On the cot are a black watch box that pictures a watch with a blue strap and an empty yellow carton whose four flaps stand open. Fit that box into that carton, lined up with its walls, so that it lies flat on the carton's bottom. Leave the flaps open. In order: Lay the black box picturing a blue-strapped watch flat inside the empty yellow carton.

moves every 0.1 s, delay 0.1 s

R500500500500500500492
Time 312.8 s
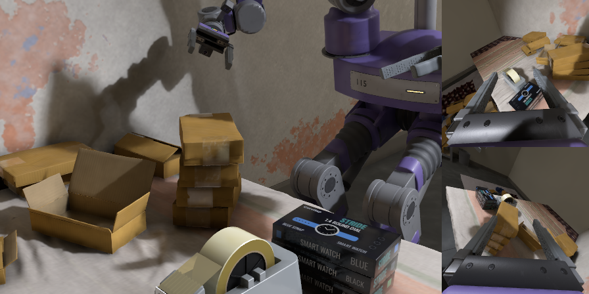C519 R493540525500523403410458490080e527443577 L562531426407529479485521597080e626432486

R502499496501500501500 L502499499
R506497490503500502500 L505498497
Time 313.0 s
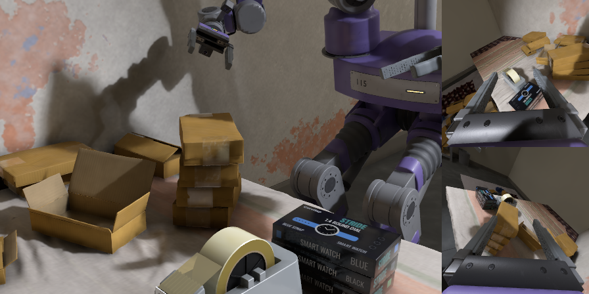C519 R493540525500524403410458490079e527443577 L562531426407529479485521597080e625432486

R512497480505500504500 L510497494
R519500469507500506500 L514496492
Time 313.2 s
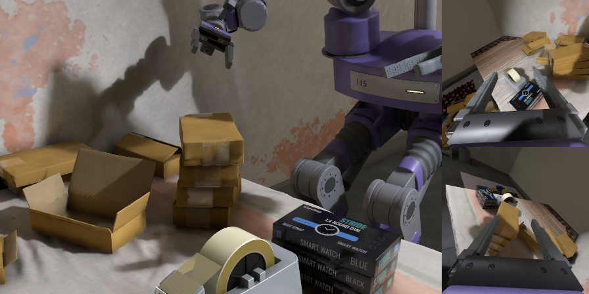C519 R495539522500526404410457489072e529441576 L564530425407529479485521597080e626432486

R523505460509500508500 L520494489
R526510456511500509500 L524492487
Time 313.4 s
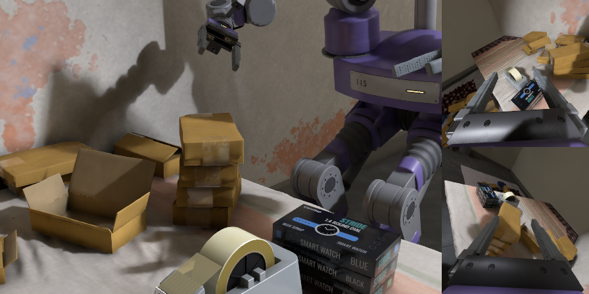C519 R499539514498532405413453486072e534438573 L567529423407529479485521597080e627432486

R527514456511501509500 L526491485
R526516456511501509500 L527491485
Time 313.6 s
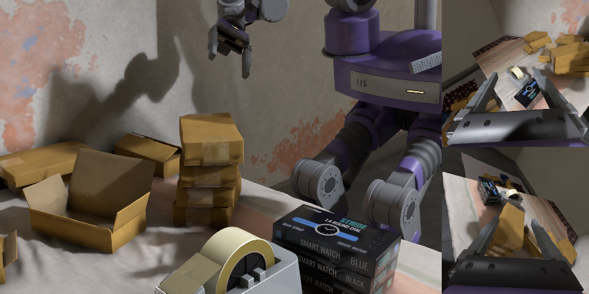C519 R505542504496540408416449482072e541434569 L573527420407529479485521597080e629431486

R525517456511500509500 L525492486
R525518456511500509500 L520493488
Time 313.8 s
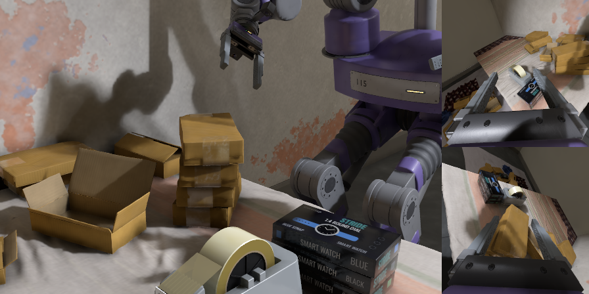C519 R511546494492547412420445478072e545433565 L579525417407529479485521597080e631431486

R526519457511500509500 L515495491
R526519457511500509500 L510497494
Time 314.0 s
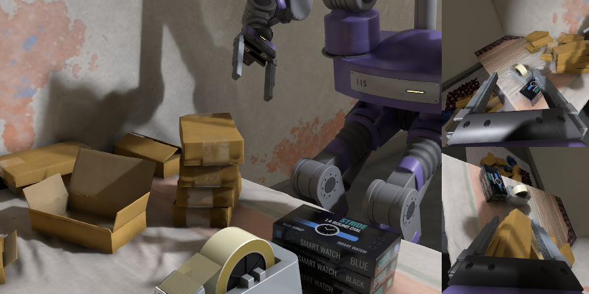C519 R516550484489553416423442473072e549433561 L583524414407529479485521597080e633431485

R525519457511500509500 L506499497
R525520457510500509500
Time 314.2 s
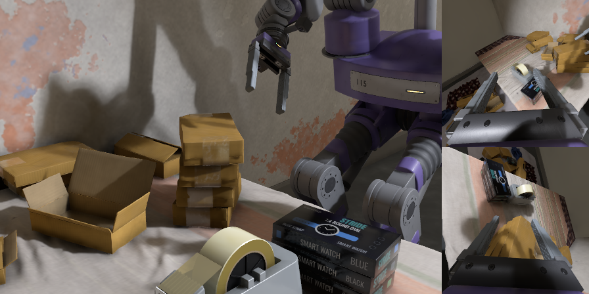C519 R522554475485559421428439468072e552433556 L585523413407529479485521597080e633431485

R524520458510500509500 L500500500
R524520458511501509500
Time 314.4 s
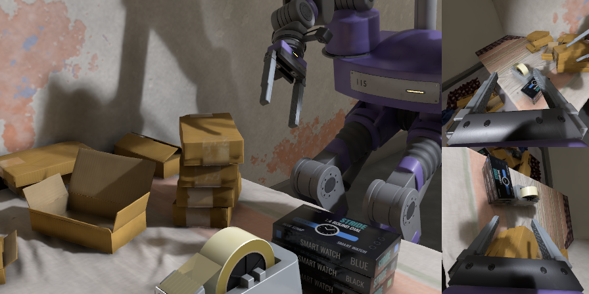C519 R527558465481564425432437463072e555435550 L585523413407529479485521597080e634431485

R524521458511501509500
R524522459511500509500
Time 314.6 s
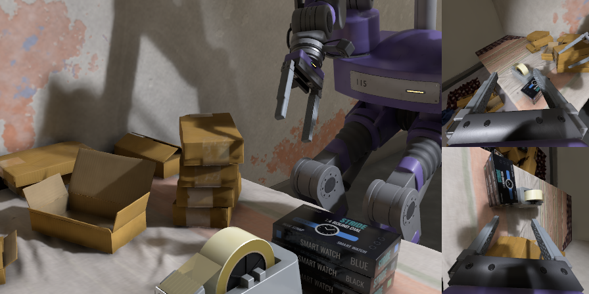C519 R532563456476568431436436458072e558438544 L585523413407529479485521597080e634431485

R523523459511500509500
R522523459511501509500
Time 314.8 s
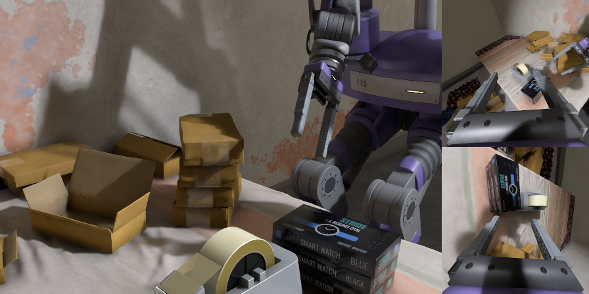C519 R538568447472572437440435453072e561442538 L585523413407529479485521597080e634431485

R522523461511501508500
R521524464510500508500
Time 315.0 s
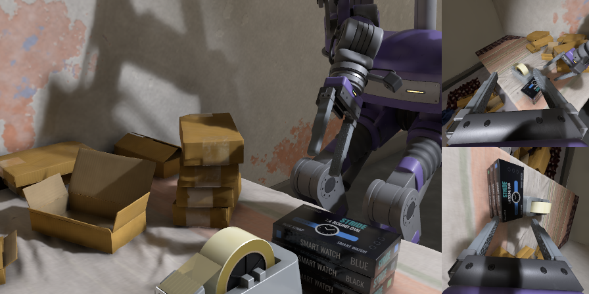C519 R543573438466575443444436448072e564447530 L585523413407529479485521597080e634431485

R516521472508500507500
R510516482505500505500
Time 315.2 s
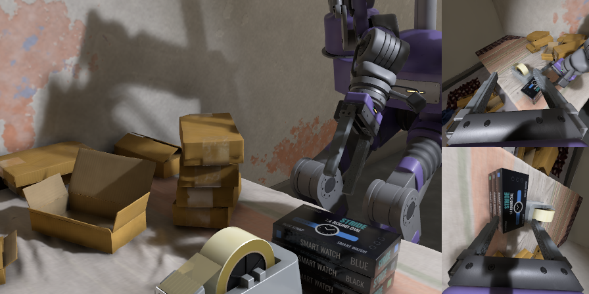C519 R547578430462577449448436443072e568454524 L585523413407529479485521597080e634431485

R506510491503500502500
hold
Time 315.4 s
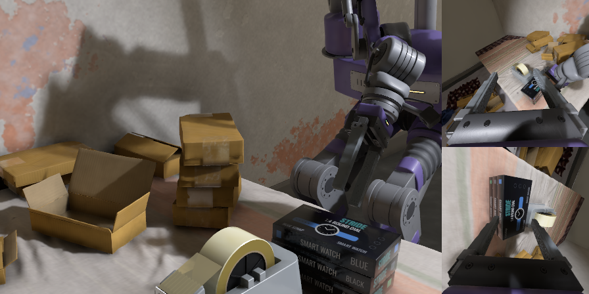C519 R549581427459577451450437441072e570458520 L585523413407529479485521597080e634431485

hold
R500501500
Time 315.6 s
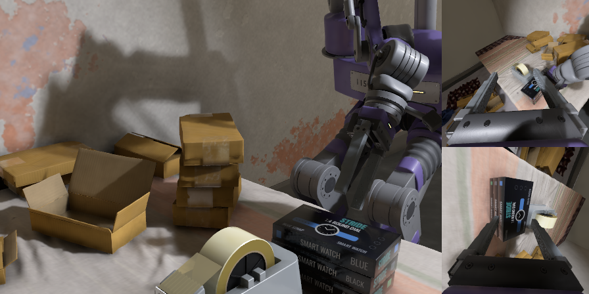C519 R549581426459578452450437441072e571460519 L585523413407529479485521597080e634431485

R499508499
R498517497
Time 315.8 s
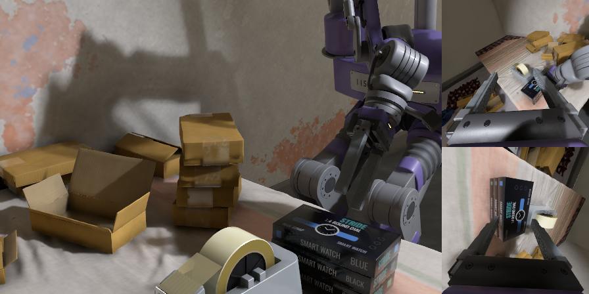C519 R549582426459578452450437441072e571460519 L585523413407529479485521597080e634431485

R497523496
R497526496
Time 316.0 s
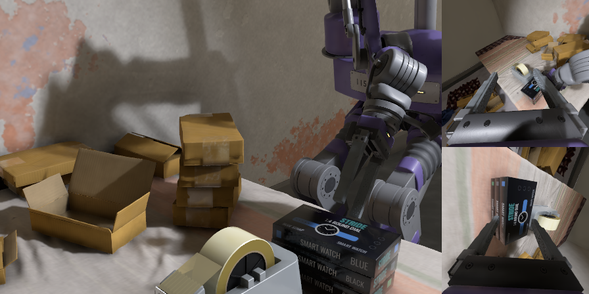C519 R548586426459578452450437441072e571463517 L585523413407529479485521597080e634431485

R497525497
R498521497
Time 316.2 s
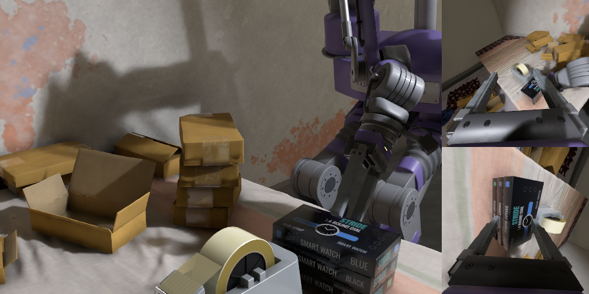C519 R548592425459578452450437441072e570467515 L585523413407529479485521597080e634431485

R499515498
R500510500
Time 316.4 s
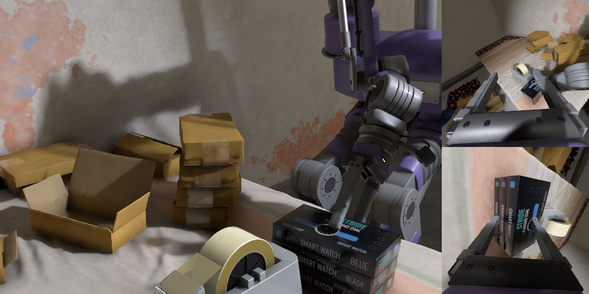C519 R547596424459577452450437441073e570472513 L585523413407529479485521597080e634431485

R501508502
R503507504
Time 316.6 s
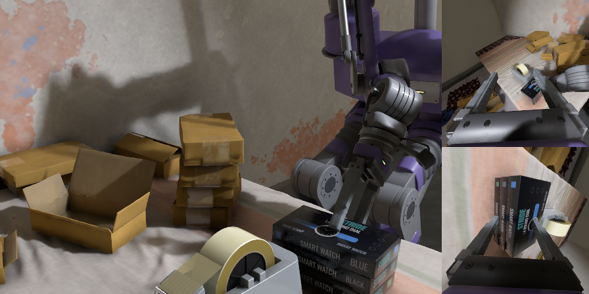C519 R547596424458576450451435442075e570473513 L585523413407529479485521597080e634431485

R506507508
R510506512
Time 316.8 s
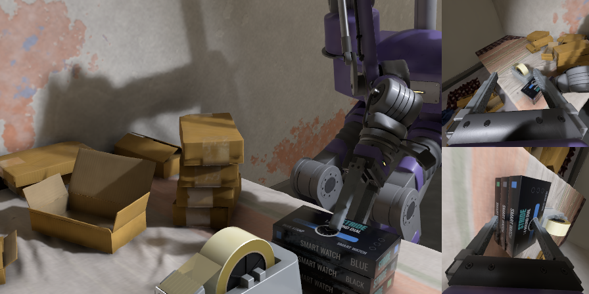C519 R548596425458576450451435442075e571473513 L585523413407529479485521597080e634431485

R511506513503500498500
R510506511503500498507
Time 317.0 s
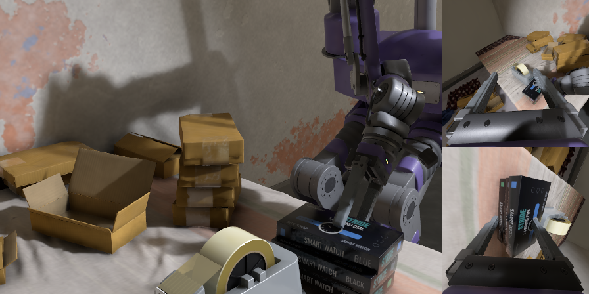C519 R550596427458576450451434442075e571472513 L585523413407529479485521597080e634431485

R506506508
R503506504
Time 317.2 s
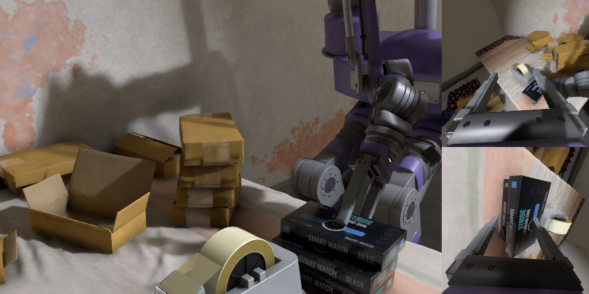C519 R551596429458575450452434442075e572472513 L585523413407529479485521597080e634431485

hold
hold
hold
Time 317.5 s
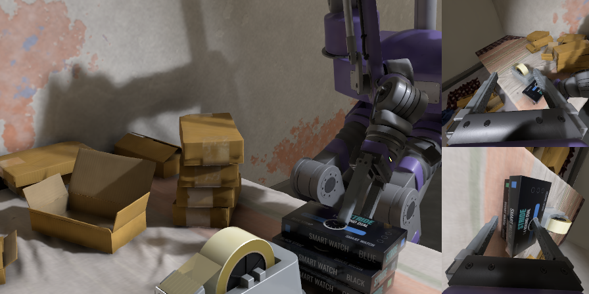C519 R552596429458575450452434442075e572472513 L585523413407529479485521597080e634431485

hold
R501502502503500497510
R501498501
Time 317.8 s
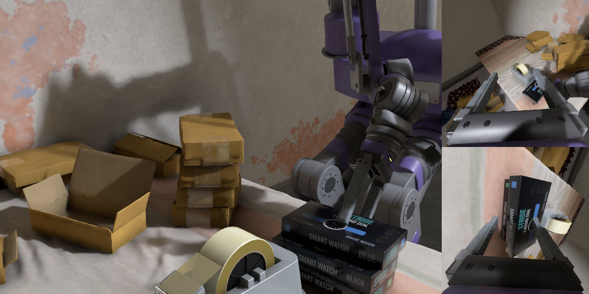C519 R552596429458575450452434442075e572472513 L585523413407529479485521597080e634431485

R497497495500500500500
R492496489496500504500
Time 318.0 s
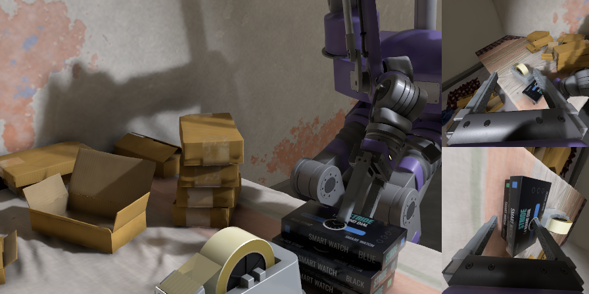C519 R552596429459576450451435441080e572471513 L585523413407529479485521597080e634431485

R491498488494500505500
R493500491495500504487
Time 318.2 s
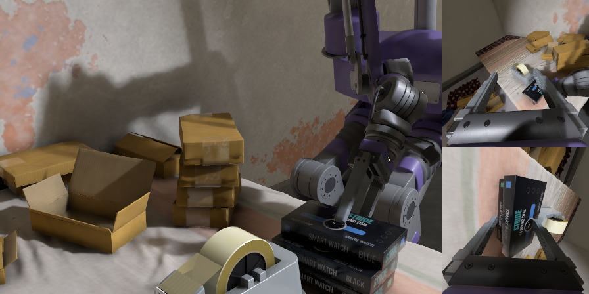C519 R550595427456573447454431444080e572472513 L585523413407529479485521597080e634431485

R496501495
R500501500499500501473
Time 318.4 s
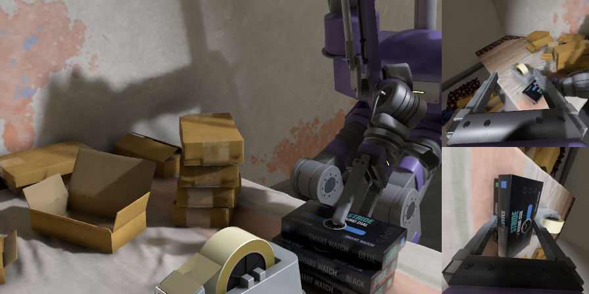C519 R548595425454570445455428446075e572474512 L585523413407529479485521597080e634431485

R502496502
R502491503501500499490
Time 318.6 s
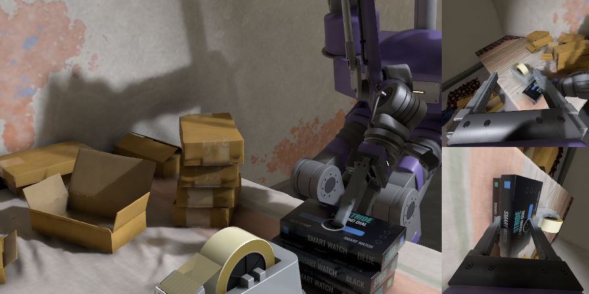C519 R548594425453568444456427447057e572474512 L585523413407529479485521597080e634431485

R501488501502500499490
R500485500501500499490
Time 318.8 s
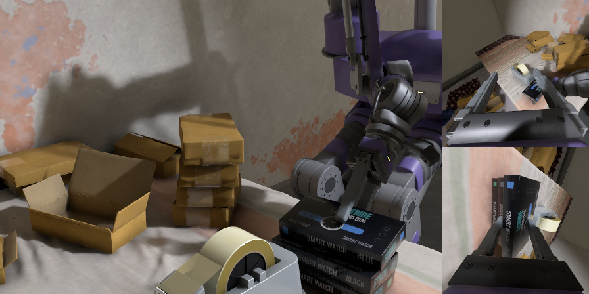C519 R549592425454569444456427447050e572472513 L585523413407529479485521597080e634431485

R499485498501500499490
R497485496501500499490
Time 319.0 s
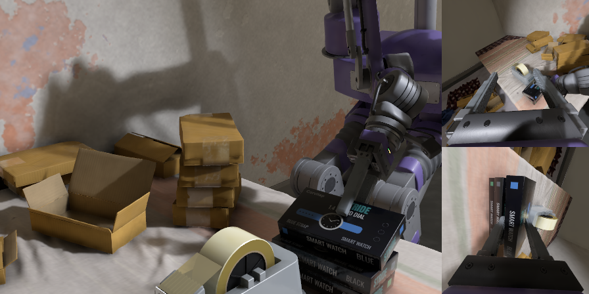C519 R548589425454569444456428447041e572469514 L585523413407529479485521597080e634431485

R495485493500500500490
R494487493500500500490
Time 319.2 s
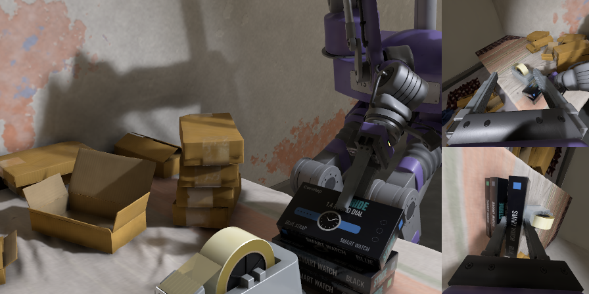C519 R547585424454569445456428447035e572467515 L585523413407529479485521597080e634431485

R496493495
hold
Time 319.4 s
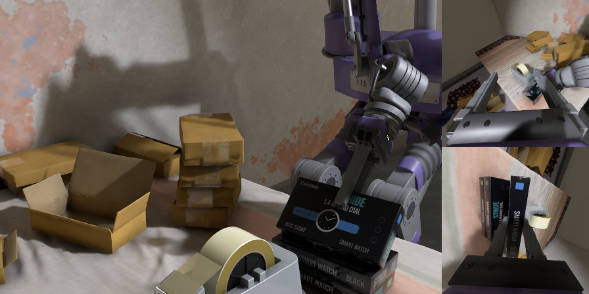C519 R546583423454569445456428447029e571465516 L585523413407529479485521597080e634431485

R500499500
R500499500500500500495
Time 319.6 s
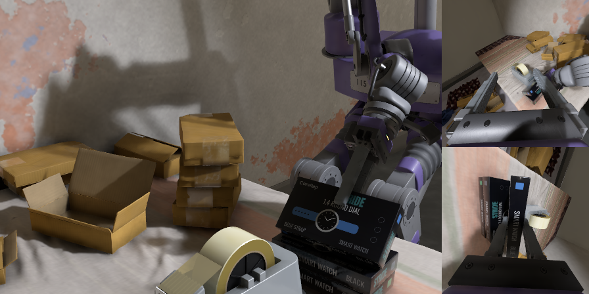C519 R546583422454570445455428447029e571465516 L585523413407529479485521597080e634431485

R500498500
R498493502
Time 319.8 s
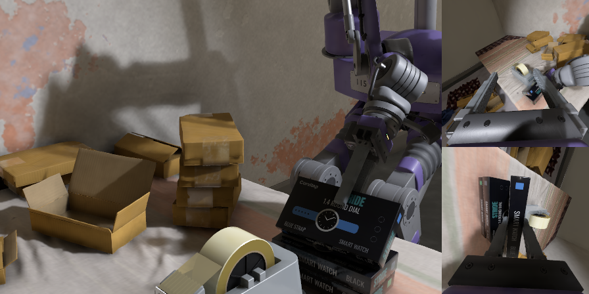C519 R546583422454570445455428446029e571464516 L585523413407529479485521597080e634431485

R496485503
R489475506500499500500
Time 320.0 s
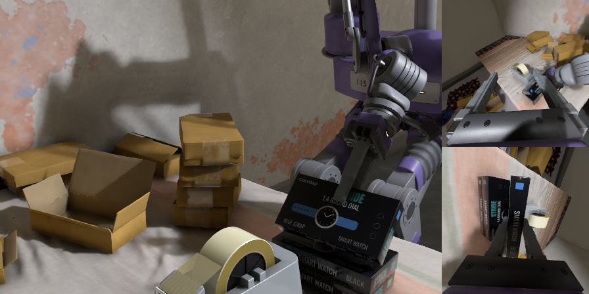C519 R546581423454570445455428446029e571463517 L585523413407529479485521597080e634431485

R482467509501499500500
R473465512502498499500
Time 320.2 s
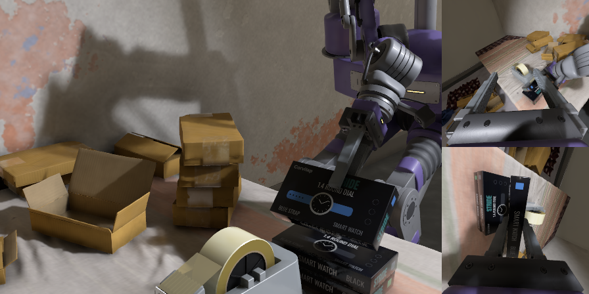C519 R543575424455570445456429446029e570459520 L585523413407529479485521597080e634431485

R466467514502498499500
R460472516502498498500
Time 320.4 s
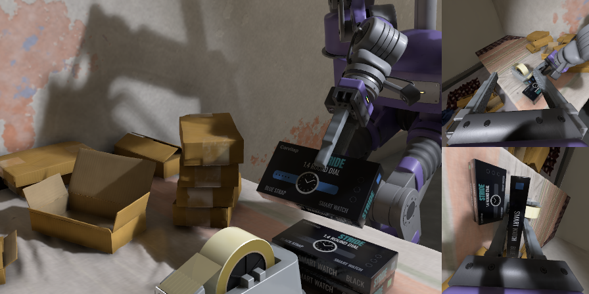C519 R536567427456572446456430444029e567452525 L585523413407529479485521597080e634431485

R457476516503498498500
R455480516503497499500
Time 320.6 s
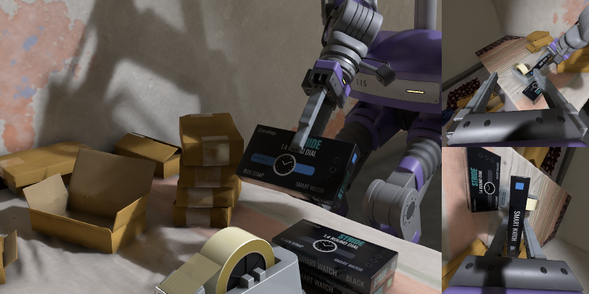C519 R527561431459574446455432442029e564446531 L585523413407529479485521597080e634431485

R455483515503497499500
R453485516503498499500
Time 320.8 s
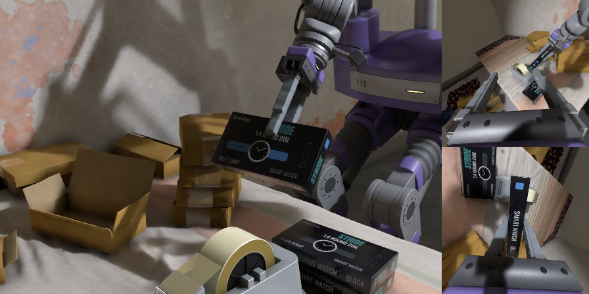C519 R518557434461575447456434439029e561443536 L585523413407529479485521597080e634431485

R452487516503498499500
R452490516502498498500
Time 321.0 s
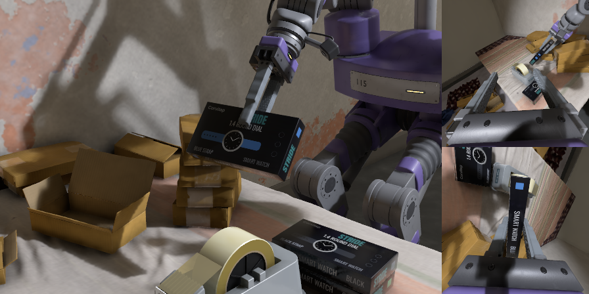C519 R507554438462577449456436437029e558441540 L585523413407529479485521597080e634431485

R452492517502498498500
R452494517503497499500
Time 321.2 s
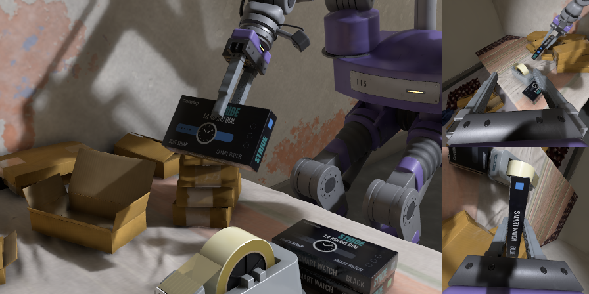C519 R497552442465579449456438435029e555440543 L585523413407529479485521597080e634431485

R451496516503497499500
R451498516503498499500
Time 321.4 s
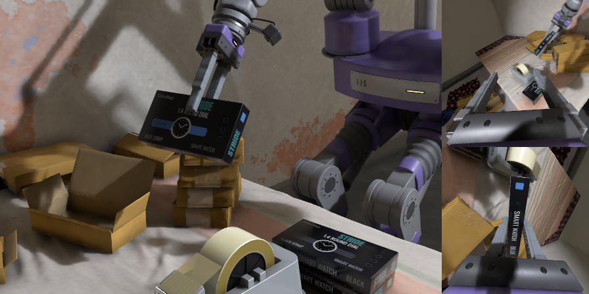C519 R486551445467580450457440432029e551440545 L585523413407529479485521597080e634431485

R451500516503498499500
R451503516503498499500
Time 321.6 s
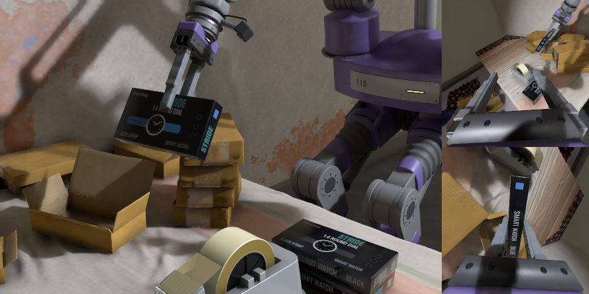C519 R475551449469582452457442430029e548442546 L585523413407529479485521597080e634431485

R451506516503498498500
R452510516503497498500
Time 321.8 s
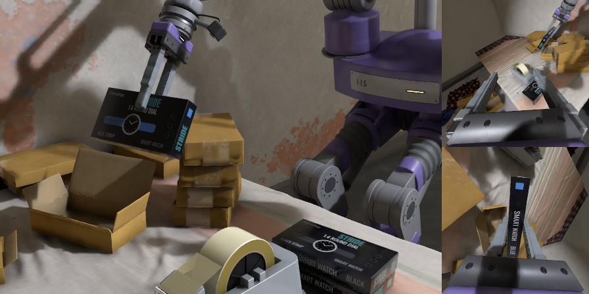C519 R465552452470583453458445428029e543445546 L585523413407529479485521597080e634431485

R453514515503497499500
R457520514503498499500
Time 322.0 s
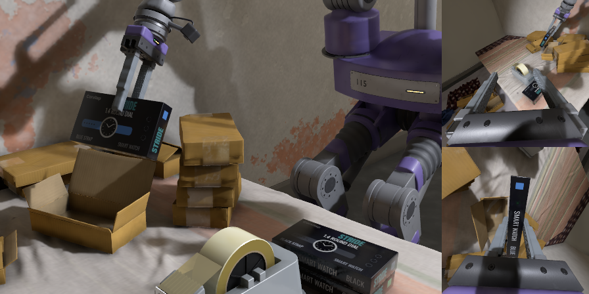C519 R454554456473585454459447426029e538449546 L585523413407529479485521597080e634431485

R461526513503498499500
R468532511502498499500
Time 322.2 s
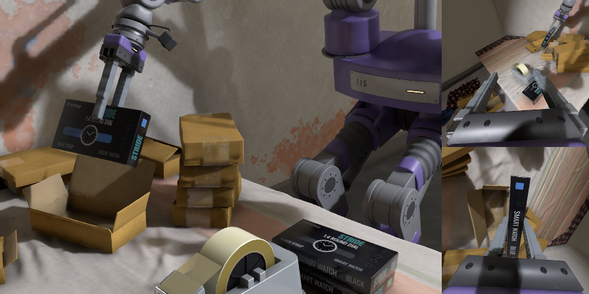C519 R445559459475586456460449424029e532455545 L585523413407529479485521597080e634431485

R477534508502498499500
R486528505
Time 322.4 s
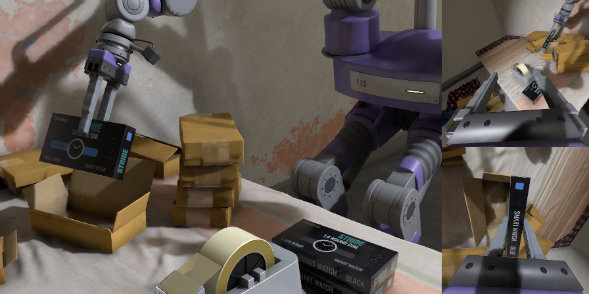C519 R439566461476587457460451422029e527462544 L585523413407529479485521597080e634431485

R494519502
R498509501
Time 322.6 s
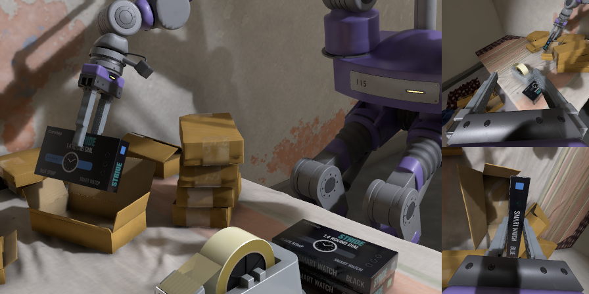C519 R436572462477588458461452422029e524468543 L585523413407529479485521597080e634431485

hold
R500500500500500499500
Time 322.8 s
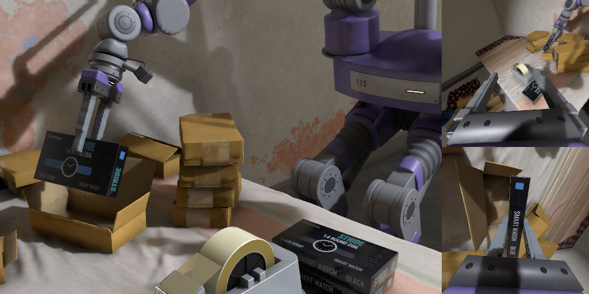C519 R436574462477587458461452422029e523470543 L585523413407529479485521597080e634431485

hold
hold
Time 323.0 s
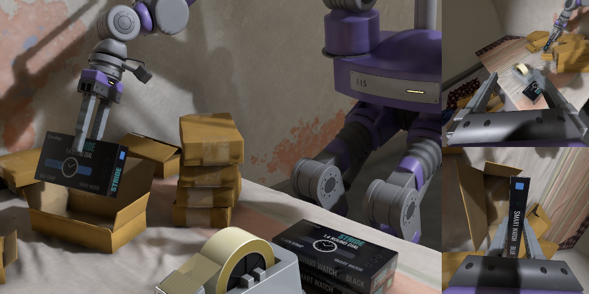C519 R436574462477588458460452422029e523470543 L585523413407529479485521597080e634431485

R500509500
R501519500500499500500
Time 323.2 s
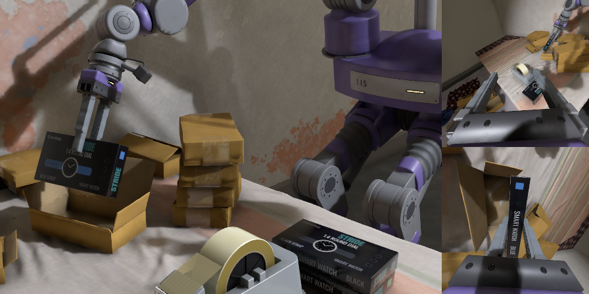C519 R436574462478588458460452422029e523470543 L585523413407529479485521597080e634431485

R501526500500499499500
R501528500
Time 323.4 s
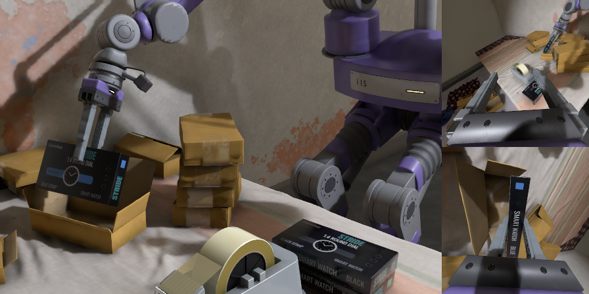C519 R436579462478588457461452421029e522473542 L585523413407529479485521597080e634431485

R500526499501499499500
R500521498
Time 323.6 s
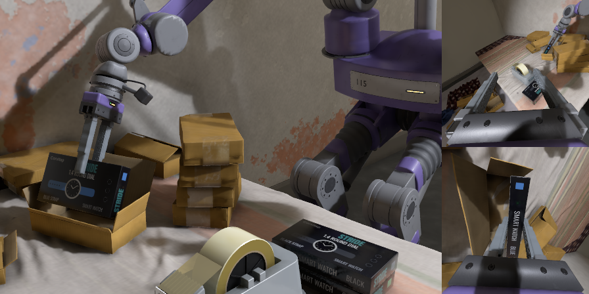C519 R436586462479588458461453421029e521477541 L585523413407529479485521597080e634431485

R500517498500500500500
R500514498
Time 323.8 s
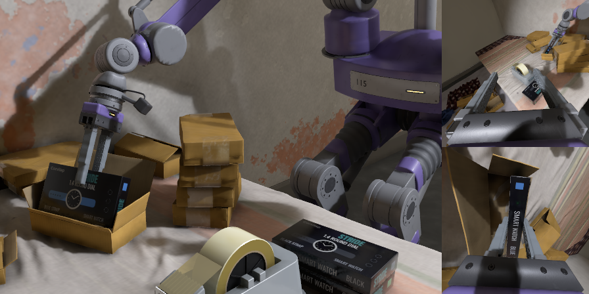C519 R436590462480588458461453421029e520481541 L585523413407529479485521597080e634431485

R499513497
R498513497500500500521
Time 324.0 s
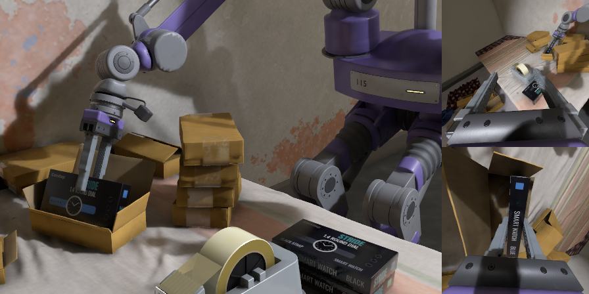C519 R436593461479588458461453421029e519484540 L585523413407529479485521597080e634431485

R499510498
R500506500500500500540
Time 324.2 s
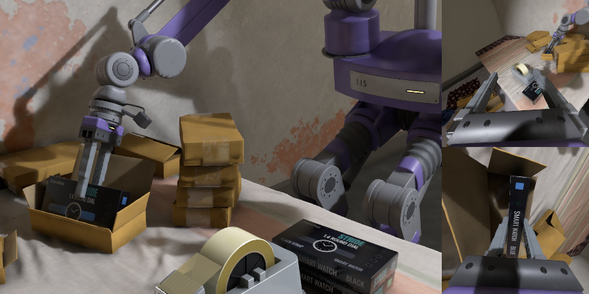C519 R436596460479588458461453421033e519487540 L585523413407529479485521597080e634431485

R501507501500500500530
R501507501
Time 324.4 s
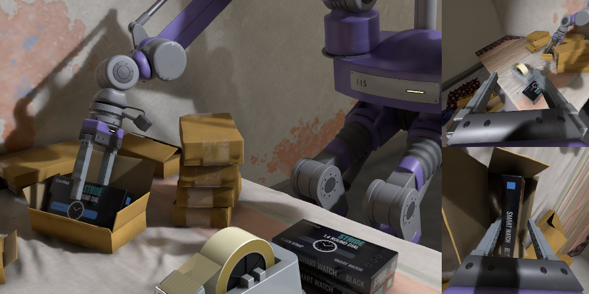C519 R436597461479588458461453421062e519488539 L585523413407529479485521597080e634431485

R502497504
R503486508
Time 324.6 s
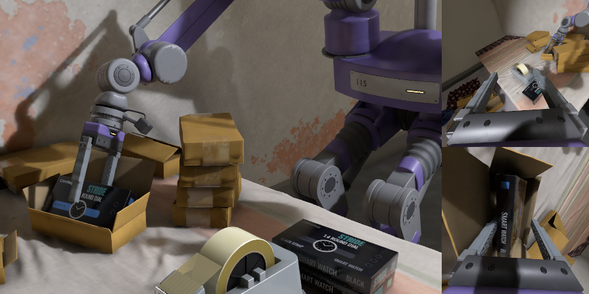C519 R436598461479588458461453421070e518489539 L585523413407529479485521597080e634431485

R504481510
R504482509
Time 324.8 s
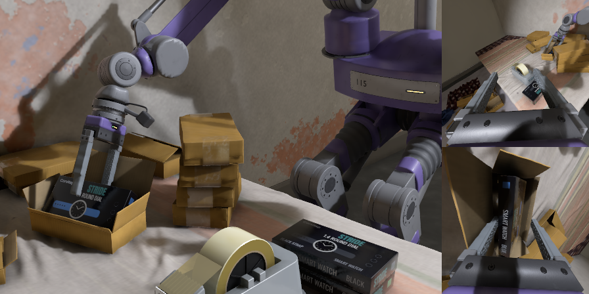C519 R437594463479588458461453421070e519485540 L585523413407529479485521597080e634431485

R503487506
R502494503
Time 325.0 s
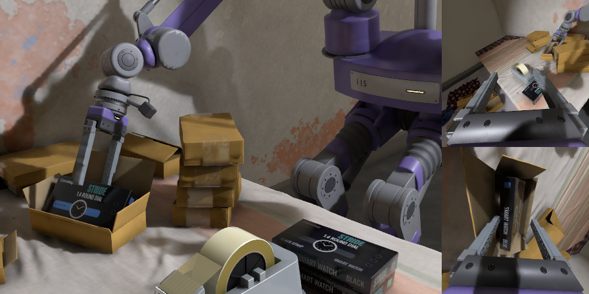C519 R438591465479588458461453421070e519481541 L585523413407529479485521597080e634431485

R499505500
R497514499
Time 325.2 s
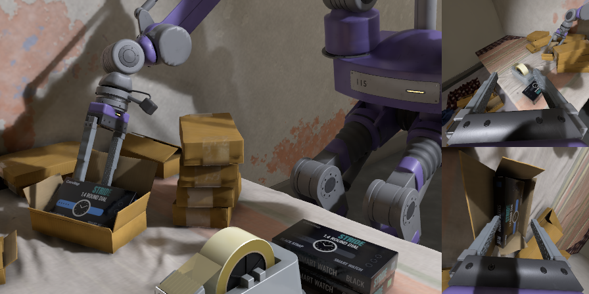C519 R438590465479588458461453421070e520479541 L585523413407529479485521597080e634431485

R496512497
R496506496
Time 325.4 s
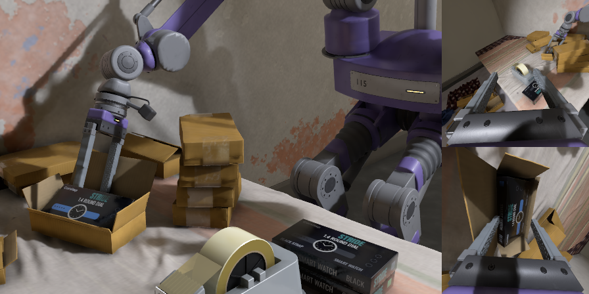C519 R437593465479588458461453421070e519481541 L585523413407529479485521597080e634431485

R498502497
R499501499
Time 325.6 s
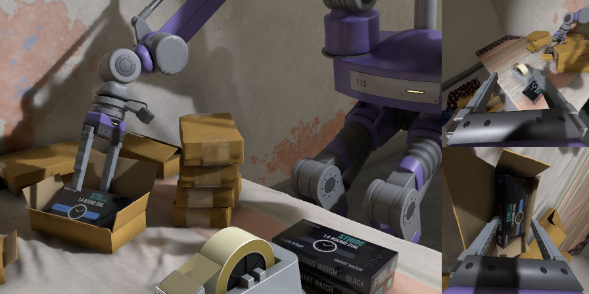C519 R436594464479588458461453421070e519484541 L585523413407529479485521597080e634431485

hold
hold
R500493498500501500500
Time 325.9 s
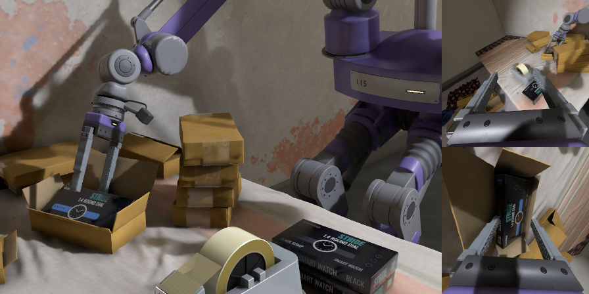C519 R436594464479588458461453421070e519484541 L585523413407529479485521597080e634431485

R500486496
R499484494
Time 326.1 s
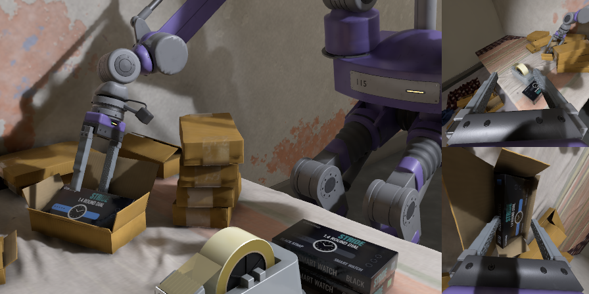C519 R436593464479588458460453421070e519483541 L585523413407529479485521597080e634431485

R496486492
R495494491
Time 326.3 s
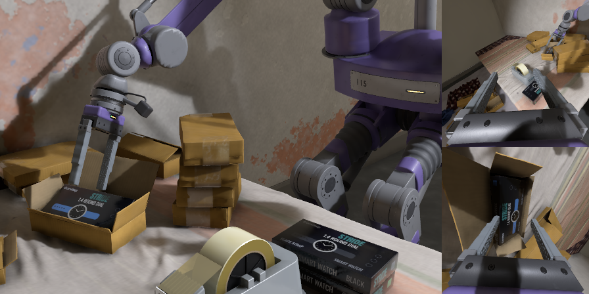C519 R436590462479588458460453421070e520482541 L585523413407529479485521597080e634431485

R496503491
R497509494
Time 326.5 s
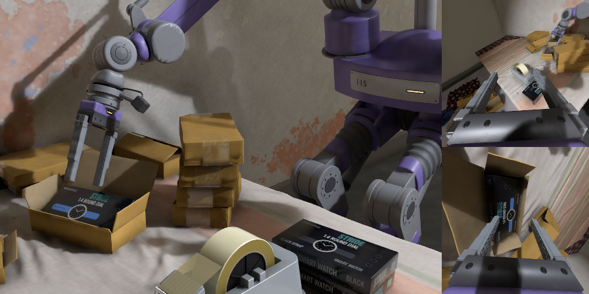C519 R435588460479588458460453421070e520482540 L585523413407529479485521597080e634431485

R498512497
R500511499
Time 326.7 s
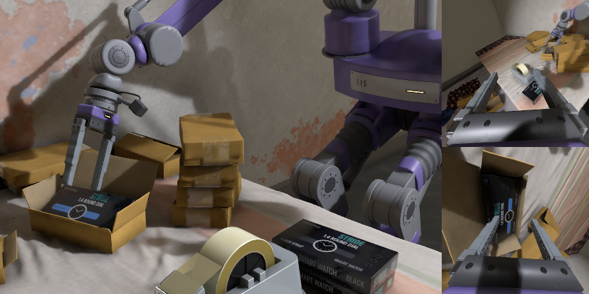C519 R434590459479588458460453421070e519485540 L585523413407529479485521597080e634431485

R501512500
R500512500
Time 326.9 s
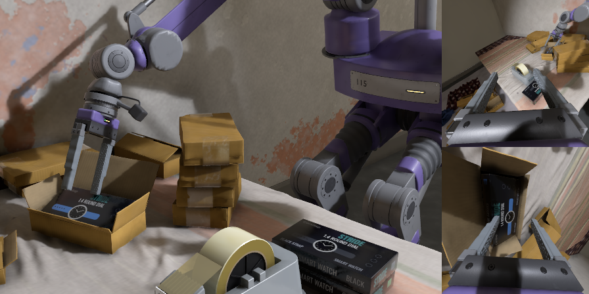C519 R434592459479588458460453421070e519487539 L585523413407529479485521597080e634431485

R500512500
hold
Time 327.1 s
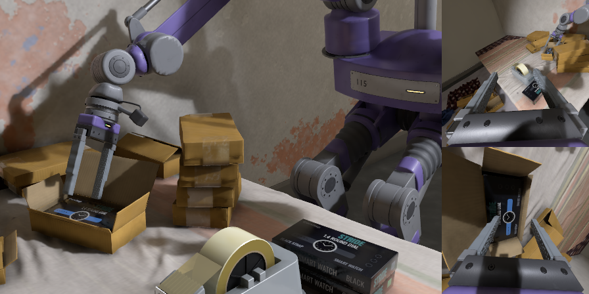C519 R434595459479588458460453421070e519489539 L585523413407529479485521597080e634431485

hold
R500500500
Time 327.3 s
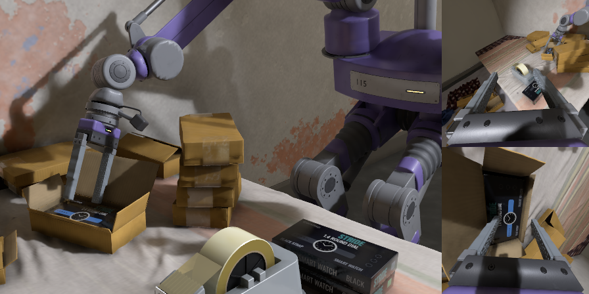C519 R434596459479588458460453421070e518490539 L585523413407529479485521597080e634431485

hold
R500499500
R500494501
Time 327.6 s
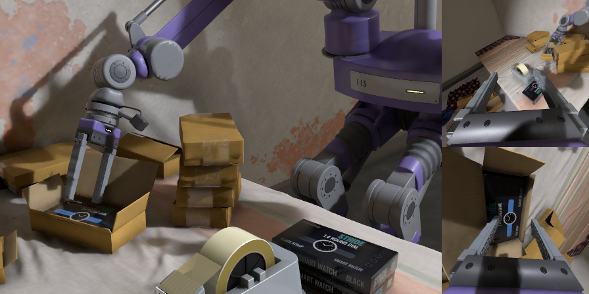C519 R434596459479588458460453421070e518490539 L585523413407529479485521597080e634431485

R501487502
R502478504
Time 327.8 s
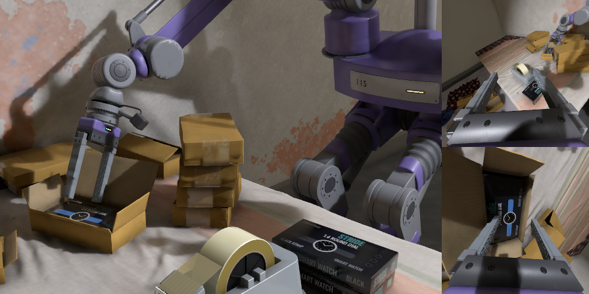C519 R434595459479588458460453421070e519489539 L585523413407529479485521597080e634431485

R502471505500500500510
R503465508
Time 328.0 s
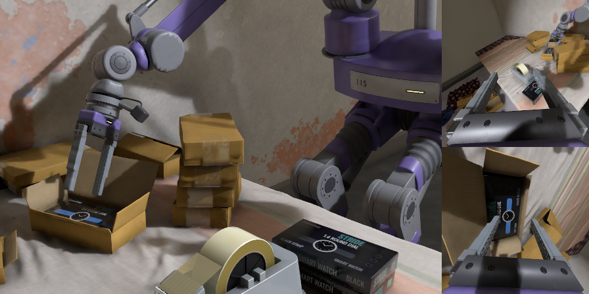C519 R435590460479588458460453421070e519484540 L585523413407529479485521597080e634431485

R505461510
R506460511
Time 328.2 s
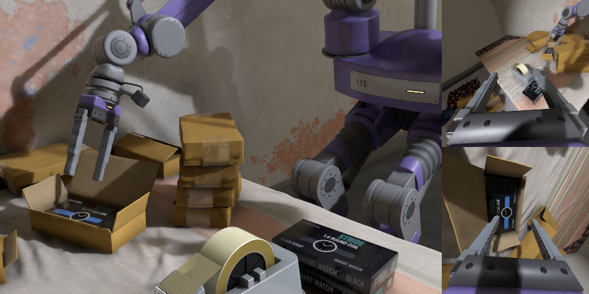C519 R435583461479588458460453421071e521478541 L585523413407529479485521597080e634431485

R506462512
R504470510
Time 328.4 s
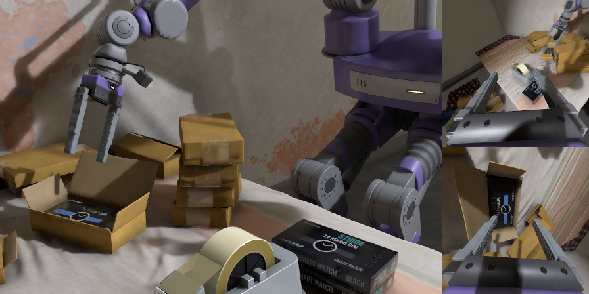C519 R437574464479588458460453421080e523470543 L585523413407529479485521597080e634431485

R503479506
R502490502
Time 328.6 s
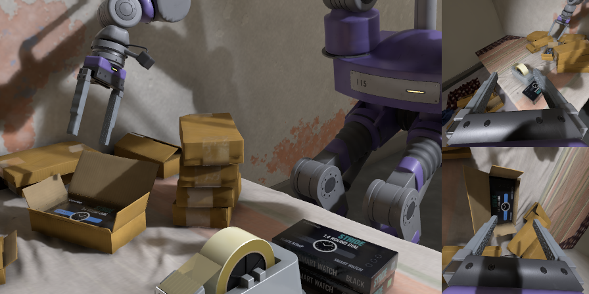C519 R438567466479588458460453421080e525464545 L585523413407529479485521597080e634431485

hold
R500500500
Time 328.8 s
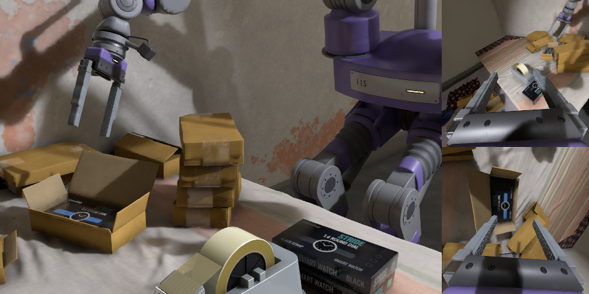C519 R438564467479588458460453421080e526462546 L585523413407529479485521597080e634431485

hold
hold
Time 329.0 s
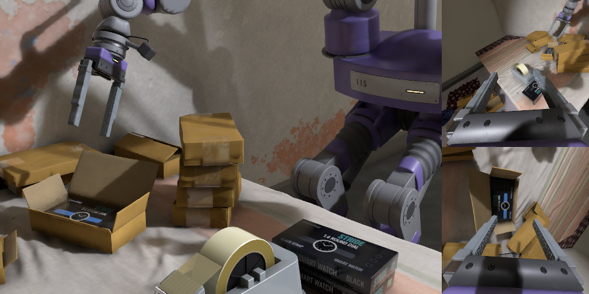C519 R438564467479588458460453421080e526462546 L585523413407529479485521597080e634431485

hold
hold
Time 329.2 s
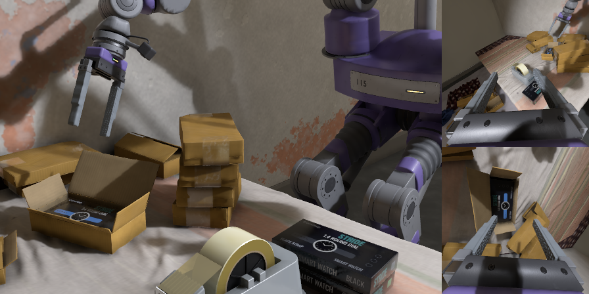C519 R438564467479588458460453421080e526462546 L585523413407529479485521597080e634431485

hold
hold
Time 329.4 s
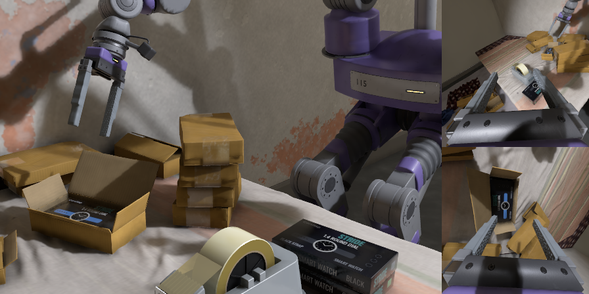C519 R438564467479588458460453421080e526462546 L585523413407529479485521597080e634431485

hold
hold
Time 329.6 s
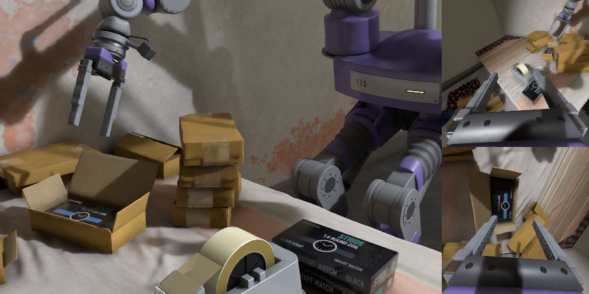C519 R438564467479588458460453421080e526462546 L585523413407529479485521597080e634431485

done
